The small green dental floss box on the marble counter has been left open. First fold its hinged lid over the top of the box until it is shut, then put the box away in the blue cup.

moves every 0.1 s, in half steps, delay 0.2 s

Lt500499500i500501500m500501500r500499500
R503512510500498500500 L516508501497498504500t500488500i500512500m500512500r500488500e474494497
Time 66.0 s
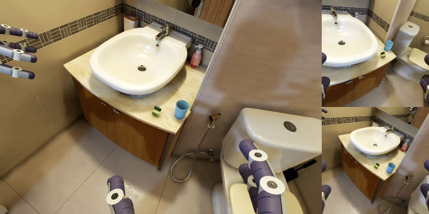C549 R525578270488542590594477524202t529383735i529616735m471616735r471384735e604618136 L398608386586540532543479412202t529617735i529383734m471383734r471617734e315689337

R510528524498494501500 L541522502495494507500i500512500m500512500r500488500e432480494
R516548541496488502500 L567536505493490513500t500490500i500511500m500511500r500489500e407462497
R521560552495486503500 L582546504489488514500t500494500i500511500m500511500r500489500e440458510
R522566558495484503500 L593552503489488514500t500495500i500511500m500511500r500489500
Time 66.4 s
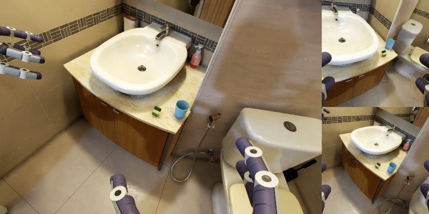C549 R526582274485543589594477527202t529383735i529616735m471616735r471384735e604621136 L403611387583545533546478414185t529605735i529395735m471395735r471605735e308687337

R521566556495484503500 L594548500489488514500t500495500i500511500m500511500r500489500
R524572562495484503500 L597552506489488514500t500493500i500511500m500511500r500489500
R524572562495486503500 L597550506489488514500t500492500i500511500m500511500r500489500
R525570559495486503500 L597550503489490514500t500492500i500511500m500511500r500489500e546458544
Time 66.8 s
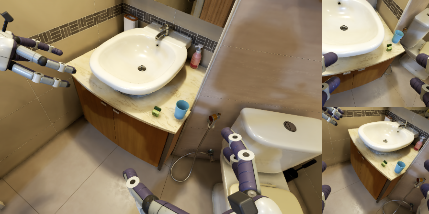C549 R529594284475547585590480538202t529383735i529616735m471616735r471384735e602631139 L419621388574557536556477420166t529599735i529407735m471407735r471593735e302676342

R522570563495486503500 L598552505489490514500t500491500i500511500m500511500r500489500e551454544
R525572564497486504500 L599552506487488515500t500491500i500512500m500512500r500489500e567460540
R523570560497486504500 L598550505487488513500t500491500i500512500m500512500r500488500e570460537
R523570560496488502500 L598550505488490513500t500491500i500512500m500512500r500488500e582468531
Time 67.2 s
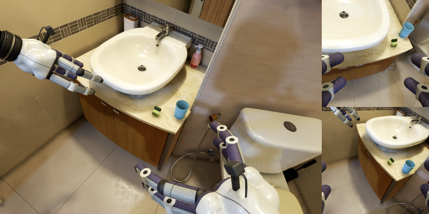C549 R534611299462551577584484552202t529383735i529616735m471616735r471384735e599639145 L442634389561570537568479429138t529586735i529423735m471422735r471577735e313666353

R522572563494488501500 L597554506489490514500t500490500i500512500m500512500r500488500e595480524
R524572562494488501500 L598554505489488514500t500490500i500512500m500512500r500488500e592470523
R524572562495486503500 L601552506487488515500t500490500i500512500m500512500r500488500e598468518
R525570564495488503500 L599552506487488515500t500489500i500512500m500512500r500488500e608482506
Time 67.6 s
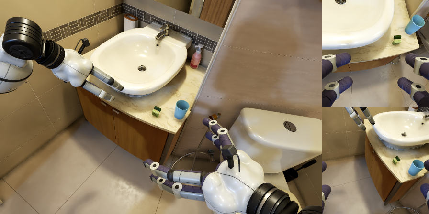C549 R538624309453552571578487561202t529383735i529616735m471616735r471384735e596646154 L459644390550579536575481437114t529575735i529436735m471436735r471564735e332659360

R522568563496488500500 L599552506489488514500t500489500i500512500m500512500r500488500e614492497
R521572565496488500500 L601554506489486514500t500488500i500511500m500511500r500488500e619490492
R523572564494488501500 L601554506489486514500t500488500i500505500m500505500r500494500
R522570563493488499500 L599552506491488513500t500488500i500504500m500504500r500496500
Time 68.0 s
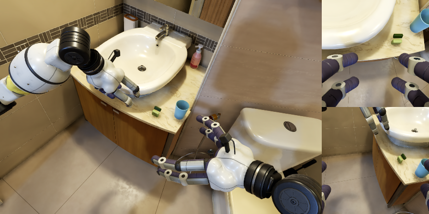C549 R542641324442554561569492572202t529383735i529616735m471616735r471384735e590650166 L481657392533589531584487447082t529559735i529452735m471452735r471548735e356653362

R523568564495490498500 L600552508491488513500t500498500
R522570563495490498500 L599552506491486513500t500493498i500514497m500514497r500487497
R521566561495490498500 L598550505493486513500t500494500i500501500m500501500r500499500
R518558554495492498500 L588546505495488512500t500490498i500510497m500510497r500490497
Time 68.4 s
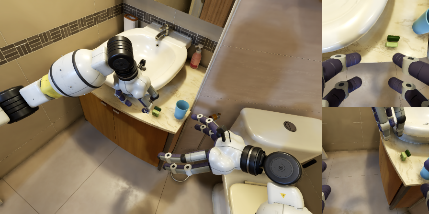C549 R547656336434555551560497580202t529383735i529616735m471616735r471384735e584650182 L501669393519595524590493457065t529549735i529458735m471458735r471542735e381649358

R515546544496496496500 L572536505497492508500t500498500i500494501m500494501r500506501
R510528529497500495500 L548522503500494504500
R504510513 Lt500502501
L504500500
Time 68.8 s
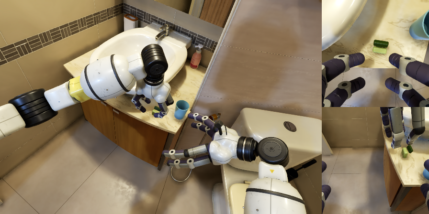C549 R550667346429556543552500585202t529383735i529616735m471616735r471384735e575646199 L517678394507598518593500464052t529541734i529463733m471463733r471537733e405641350

hold
R502500499499502498500
hold
hold
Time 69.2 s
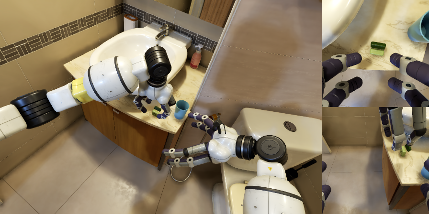C549 R550668347431557544553500585202t529383735i529616735m471616735r471384735e574645200 L518678394507598519594500465058t529542734i529459734m471459734r471542734e408641349

L502500499
Le497494504
hold
hold
L501504502
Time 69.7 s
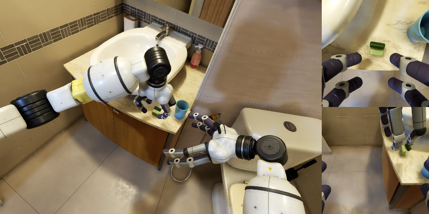C549 R550668347431557544554500584202t529383735i529616735m471616735r471384735e575645200 L519679394507598519594500465058t529542734i529459734m471459734r471542734e407641349

L504524503
L505548506
L505566506
L505570506
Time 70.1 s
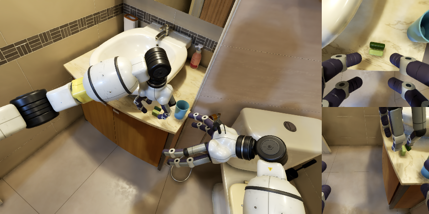C549 R550668347431557544554500584202t529383735i529616735m471616735r471384735e575645200 L519679394507598520594500465058t529542734i529459734m471459734r471542734e407641349

L505556506t500497499i500504499m500504499r500496499
L504544504t500501500i500499500m500499500r500500501
L502524504t500498500i500504500m500504500r500496500
Lt500501501i500499501m500499501r500501501
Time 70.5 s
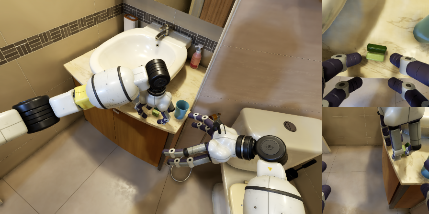C549 R550668347431557544554500584202t529383735i529616735m471616735r471384735e575645200 L520693395507598519594500465057t529541734i529459734m471459734r471541734e407647347

L500498500t500498500i500504500m500504500r500496499
Lt500496500i500504500m500504500r500495500
Lt500488500i500511500m500511500r500489500
Lt500489500
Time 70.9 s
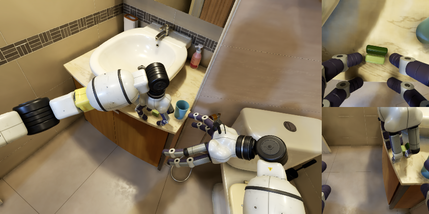C549 R550668347431557544553500584202t529383735i529616735m471616735r471384735e575645200 L520696396507598519594500465054t529541735i529461734m471461734r471539735e406648347

L500500500t500498499i500504499m500504499r500496499
Lt500498498i500507497m500505498r500495498
Lt500495497i500511496m500507497r500493497
Li500509497
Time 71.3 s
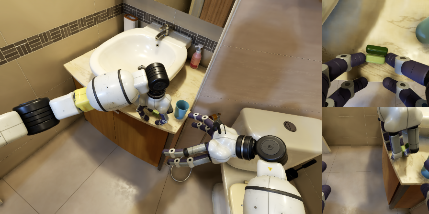C549 R550668347431557544553500584202t529383735i529616735m471616735r471384735e575645200 L520696396507598520594500465039t529533735i529467735m471471734r471529734e406649347

Lt500492499i500509498m500505499r500495499
L500502500
Lt500493498i500510498m500502500
Li500511497
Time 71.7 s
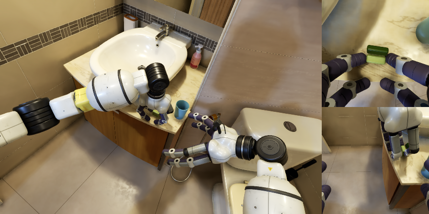C549 R550668347431557544553500584202t529383735i529616735m471616735r471384735e575645200 L520697396507598519594500465038t529533734i529469734m471477731r471523732e406649347

L500504500
hold
hold
R498500501 L503486501500516500500e493488508
R497502504 L507470501500530500500e491476513
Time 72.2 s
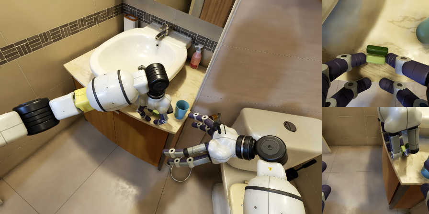C549 R550668347431557544553500584202t529383735i529616735m471616735r471384735e575645200 L520697396507598520594500465038t529532734i529469734m471479731r471521732e406649347

R497502504 L515466504500536500500
R497504504 L523478502498536501500
R497504504 L530498503498538501500
R495504503 L535506503499538498500
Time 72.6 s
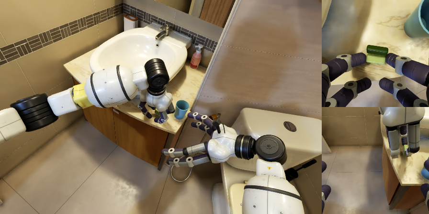C549 R550668347431557544553500585202t529383735i529616735m471616735r471384735e574644200 L523692396511598518585500447038t529532734i529469734m471479731r471521732e405645349

R495502503 L529508504501536497500
R497504504 L521508503501536497500
R497504504 L512506505501536497500
R496504504 L506504504501538497500
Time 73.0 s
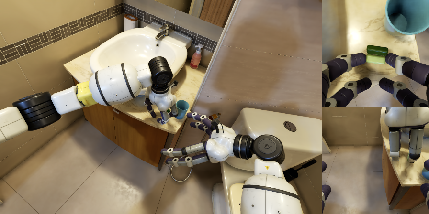C549 R549669348431557544553500585202t529383735i529616735m471616735r471384735e574645201 L529693396515598513567500426038t529532734i529469734m471479731r471521732e409642348

R496504504 L498502505501536497500
R496504504 L497502504499536498500
R496504504 L496500504499536498500e486492512
R496504504 L495500503500536500500
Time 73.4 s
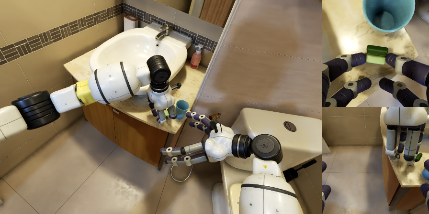C549 R548670349431557544553500585202t529383735i529616735m471616735r471384735e573645201 L530694397519598509544500410038t529532734i529469734m471479731r471521732e408641348

R496504504 L493500504500536500500
R497502504 L495500503499536498500
R497504504 L496502504499536498500
R495502503 L496504504500536500500
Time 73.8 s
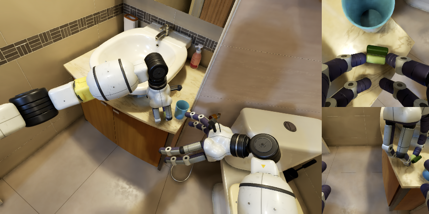C549 R547670350431557544553500585202t529383735i529616735m471616735r471384735e573645202 L530694397520598505522500402038t529532734i529469734m471479731r471521732e406639350

R495504503 L498506501500536500500
R497504504 L499506503500536500500
R497504504 L501508502500536500500
L502508504500536500500
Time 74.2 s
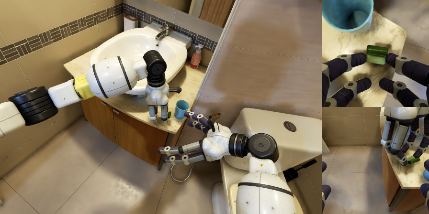C549 R547671350431557544553500584202t529383735i529616735m471616735r471384735e572645203 L529695397521598498491500400038t529532734i529469734m471479731r471521732e406638350

R496502502 L504510503502536499500
L504508503502532499500
L503506501501520502500
hold
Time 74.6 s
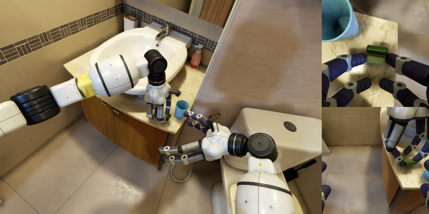C549 R546672351431557544553500585202t529383735i529616735m471616735r471384735e572646203 L529697398520598492464500407038t530532734i529469734m471479731r471521732e410635349

hold
hold
R485514514 L500506500
R468530529 L500508500
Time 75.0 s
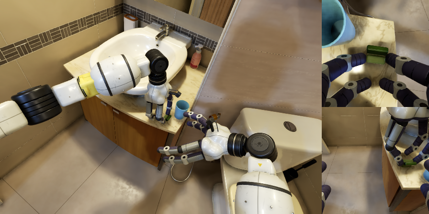C549 R546672351431557544553500585202t529383735i529616735m471616735r471384735e572646203 L529697398519598491459500409037t530532734i529469734m471479731r471521732e412633348

R453544544
R452546546
R450548547
R453544544
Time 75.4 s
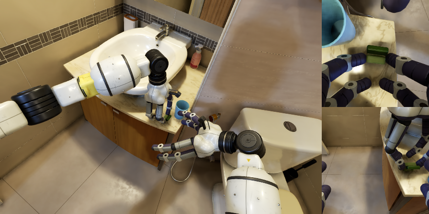C549 R539678357430557543553500585202t529383735i529616735m471616735r471384735e567647207 L529697398519598491459500409037t530532734i529469734m471479731r471521732e412633348

R462536537
R475524526
R481510516
R483498511
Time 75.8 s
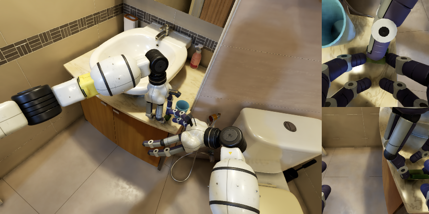C549 R530686365430557543553501585202t529383735i529616735m471616735r471384735e559648215 L529697398519598491459500409037t530532734i529469734m471479731r471521732e412633348

R484484508
R486478507 L499508498
R484476508
R479480511
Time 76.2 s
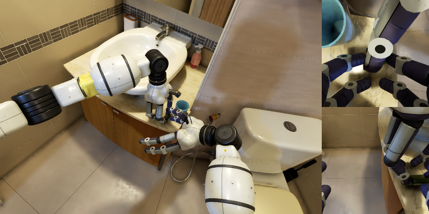C549 R527686368431557544553500585202t529383735i529616735m471617735r471384735e558648217 L529697398519598491459500409037t530532734i529469734m471479731r471521732e412633348

R475486512
R474492511
R479500511
R480504510
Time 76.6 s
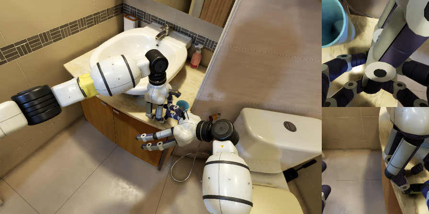C549 R522681370431558544553500585202t529383735i529616735m471617735r471384735e557646218 L529697398519598491459500409037t530532734i529469734m471479731r471521732e412634348

hold
hold
hold
hold
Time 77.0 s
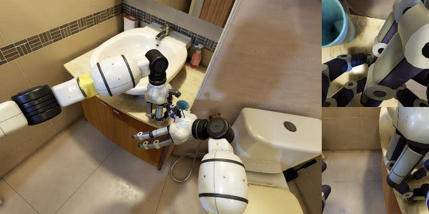C549 R519682371431558544554500584202t529383735i529616735m471617735r471384735e555646220 L529697398520598491459500409037t530532734i529469734m471479731r471521732e412634348

R497506499496500502500
R497512499496500504500
R497520499492500506500
R499528498487500509500
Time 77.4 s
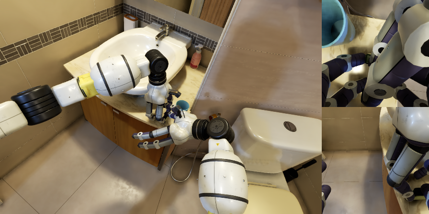C549 R519682371430557543553501584202t529383735i529616735m471618734r471384735e555646220 L529697398519598491459500409037t530532734i529469734m471479731r471521732e411634348

R501536497481500512500m500498501
R501542497478500513500 L500508500
R503542496478500513500m500496502
Rm500495502
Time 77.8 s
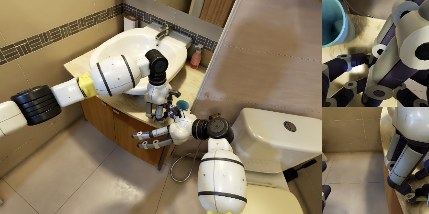C549 R518682371429556543553503585202t529383735i529616735m471619733r471384735e554646221 L529697398519598491459500409037t530532734i529469734m471479731r471521732e412634348

L500508500500500500500
R498540496m500496502
hold
R491532496471502514500 L499508503
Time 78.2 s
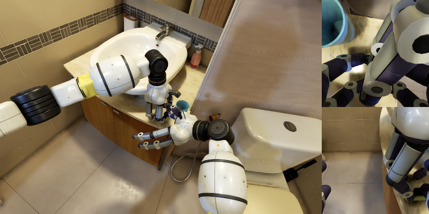C549 R519683372429555544553500585202t529383735i529617735m471617734r471384735e554647220 L529697398520598492459501409038t530532734i529469734m471479731r471521732e411634348

R485518496476502510500 Li500513496m500501499r500498499
R481500498483500506500m500492503 Lt500493498
R493484504489502505500m500487505
R499474503496500504500m500485506 L500504500t500494499i500508498
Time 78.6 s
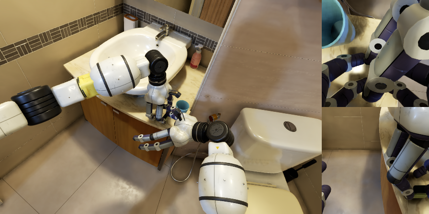C549 R519684371431557545553497585202t529383735i529617735m471626731r471384735e556649218 L530698398520598491459500409037t529533734i529470733m471480731r471520731e411634349

R507476496m500494502 Lt500498499i500503499r500501500
R513480489m500502499 Lt500501500i500499500m500498500r500502500
R523480479496500502500m500505498 L500504500t500503500i500497500m500496501r500504501
R530472471 Lt500505500i500495500m500494501r500506501
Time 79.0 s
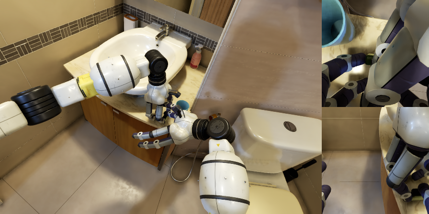C549 R519680371431557545554499584202t529383735i529617735m471611737r471384735e556647218 L529697398520598491459500409039t530534734i529469734m471480730r471520731e411634349

R541462462 Lt500506500i500493500m500488502r500513502
R551454454 Lt500502500i500495500m500487502r500513502
R560446446e539492462 Li500498501m500490502r500510502
R566438440 L500500500499500498500t500497500i500501501m500495502r500505502
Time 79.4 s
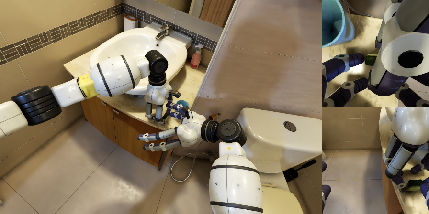C549 R527673364432558544554500584202t529383735i529617735m471616735r471384735e562646214 L529698398520598491459500409051t530540734i529463734m471471732r471530732e411634349

R569434437 L498488501496500491500t500499500i500502500m500502501r500499501
R571432436 L496480502491500482500t500496499i500507498m500508499r500492499e458516523
R565438438 L495482503493500486500t500494498i500511497m500513497r500487497
R564440439 Lt500493498i500510497m500511497r500489497
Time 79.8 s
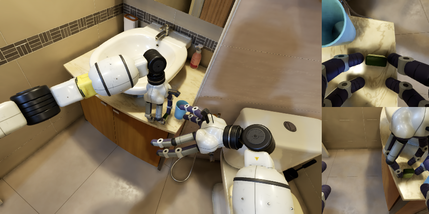C549 R540660352432558545555499584202t529383735i529617735m471616735r471384735e571643204 L529696398523597490459500409048t530537734i529463734m471466734r471534734e409635349

R558448446 Lt500503502i500496502m500501502r500500502
R547458456 L502502499t500501501i500499501m500496502r500503502
R526476476 Lt500497499i500505499m500501500r500499500
R509492491 L500504500t500491498i500512497m500509497r500491497
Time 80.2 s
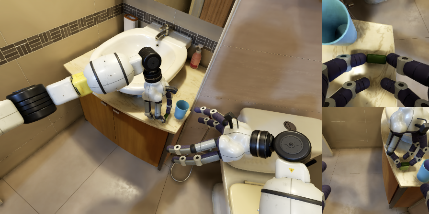C549 R553648340431557545554499584202t529383735i529617735m471616735r471384735e579639196 L529694398528595488459500409042t530536734i529468733m471474733r471526733e405637352

hold
R498500501 L500504500
Lt500492498i500510497r500497499
Li500511498m500502500r500497500
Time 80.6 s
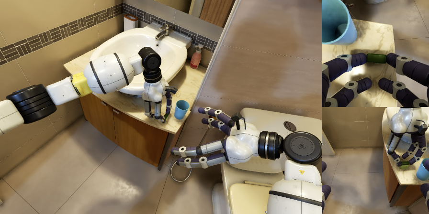C549 R555646338431557544554500584202t529383735i529617735m471616735r471384735e581637194 L529695398528595487459500409037t530533734i529470733m471480731r471520731e405637352

L500502500r500498500
hold
L500498500500500500500
L503478501500498500500
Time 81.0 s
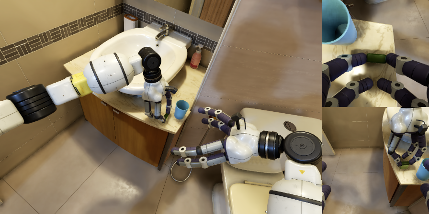C549 R555646338431557544553500585202t529383735i529617735m471616735r471384735e581637194 L529695398528595487459500409037t530533734i529470734m471483731r471516731e405637352

L505454502499496498500
L507424501499494498500
L508408503500492500500
L513400504500490500500
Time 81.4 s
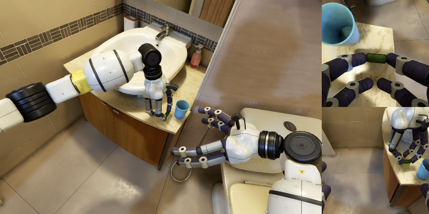C549 R555646338431557544553500585202t529383735i529617735m471616735r471384735e581637194 L530690398529595488460500408037t530533734i529470734m471484731r471516731e405635352

L519404506499486498500
L532426511498478496500
L548454516499472494500
L559488520501468493500
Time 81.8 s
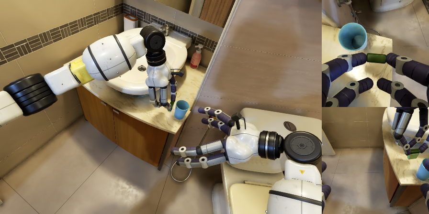C549 R555646338431557544553500585202t529383735i529617735m471616735r471384735e581637195 L533668400532594490470500405037t530533734i529470734m471484731r471516731e408625352

L563510522501466493500e530488480
L557520521501470493500
L545522518502478495500
L525516510504488496500
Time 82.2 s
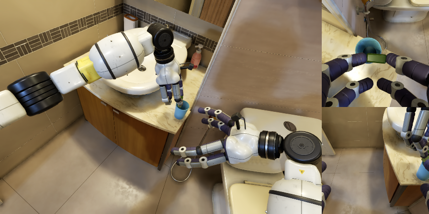C549 R555646338431557544553500585202t529383735i529617735m471616735r471384735e581637195 L545666404537593495491498400037t530533734i529470734m471484731r471516731e416619348

L510508506
hold
hold
L502502499
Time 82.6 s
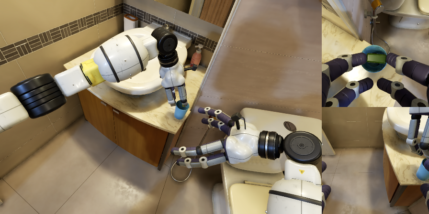C549 R555646338431557544553500585202t529383735i529617735m471616735r471384735e581637195 L550668406538592499499499400037t530533734i529470734m471484731r471516731e420618345

hold
L501508502
L498522505
L497534504
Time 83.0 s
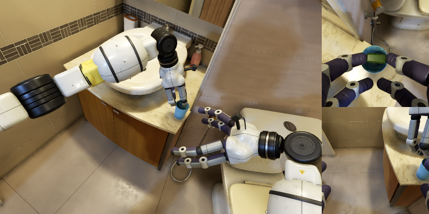C549 R555646338431557544553500585202t529383735i529617735m471616735r471384735e581637194 L550668406539592500499500400037t530533734i529470734m471484731r471516731e420619346

L499538503499498498500
L500532500
L498526501i500512496
L498514501t500496499i500506498
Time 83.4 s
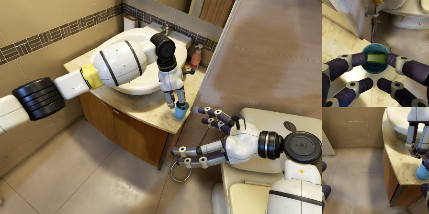C549 R555646338431557544553500585202t529383735i529617735m471616735r471384735e581637194 L550674406539592500499500400037t530533734i529470734m471484731r471516731e419622346

L500504500t500499500i500500501
Lt500502500i500498500m500498500r500502500
L500500500t500504500i500496500m500495500r500505500
Lt500505499i500496499m500495500r500505500
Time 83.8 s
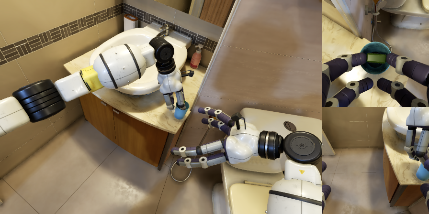C549 R555646338431557544553500585202t529383735i529617735m471616735r471384735e581637194 L550678406540592500500500400038t530534734i529469735m471484731r471516731e418625346

Lt500503500m500493501r500507501
Lt500499500i500498500m500488502r500513502
Lt500497501m500488503r500513503
Lm500490502r500510502
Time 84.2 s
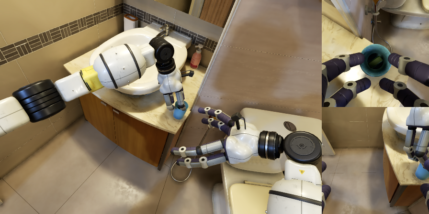C549 R555646338431557544553500585202t529383735i529617735m471616735r471384735e581637194 L550678406540592500500500400048t530539734i529465734m471477731r471523731e418625346

Lt500499500i500499500
Lm500497501r500503501
Lt500501500
hold
hold
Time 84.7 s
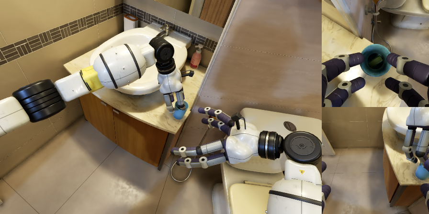C549 R555646338431557544553500585202t529383735i529617735m471616735r471384735e581637194 L550678406540592500500500400047t530536734i529464734m471464734r471536734e418625346

hold
L498500501
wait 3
L496482496t500506500i500494500m500494500r500507500
L489460492t500512500i500488500m500488500r500512500
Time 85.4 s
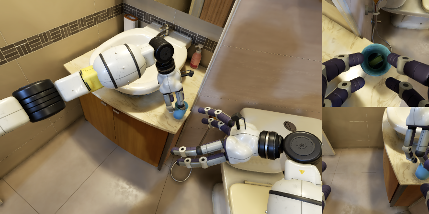C549 R555646338431557544553500585202t529383735i529617735m471616735r471384735e581637194 L549678407540592500500500400047t530536734i529464734m471464734r471536734e418625346

L482438487t500510500
L475432481i500494500
L471428477e473484522
L470430475e475478521
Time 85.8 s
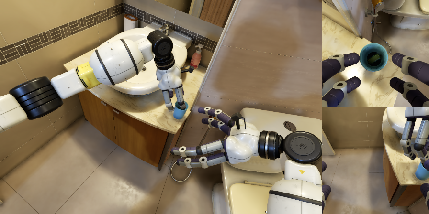C549 R555646338431557544553500585202t529383735i529617735m471616735r471384735e581637194 L547669404540592501500501400069t530547735i529453734m471453735r471547734e415624348

L473438478496502502500
L478452482
L486476489
hold
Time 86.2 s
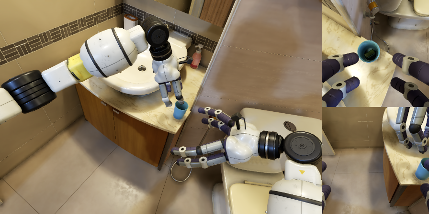C549 R555646338431557544553500585202t529383735i529617735m471616735r471384735e581637194 L541655400540592501500501400070t530548735i529452734m471452735r471548734e408622353

hold
hold
hold
R500500500
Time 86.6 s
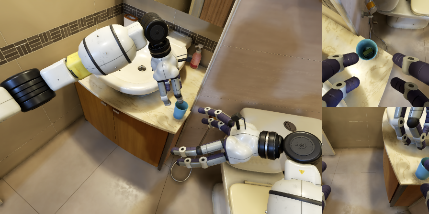C549 R555646338431557544553500585202t529383735i529617735m471616735r471384735e581637194 L540653399539592500500500400070t530548735i529452734m471452735r471548734e408621353

hold
hold
hold
hold
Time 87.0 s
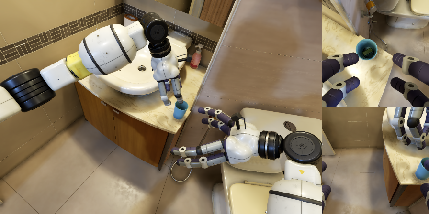C549 R555646338431557544553500585202t529383735i529617735m471616735r471384735e581637194 L540653399539592499500500400070t530548735i529452734m471452735r471548734e408621353

hold
hold
hold
hold
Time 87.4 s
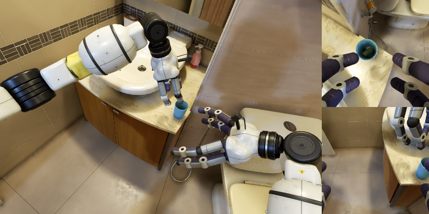C549 R555646338431557544553500585202t529383735i529617735m471616735r471384735e581637194 L540653399539592499500500400070t530548735i529452734m471452735r471548734e408621353

done
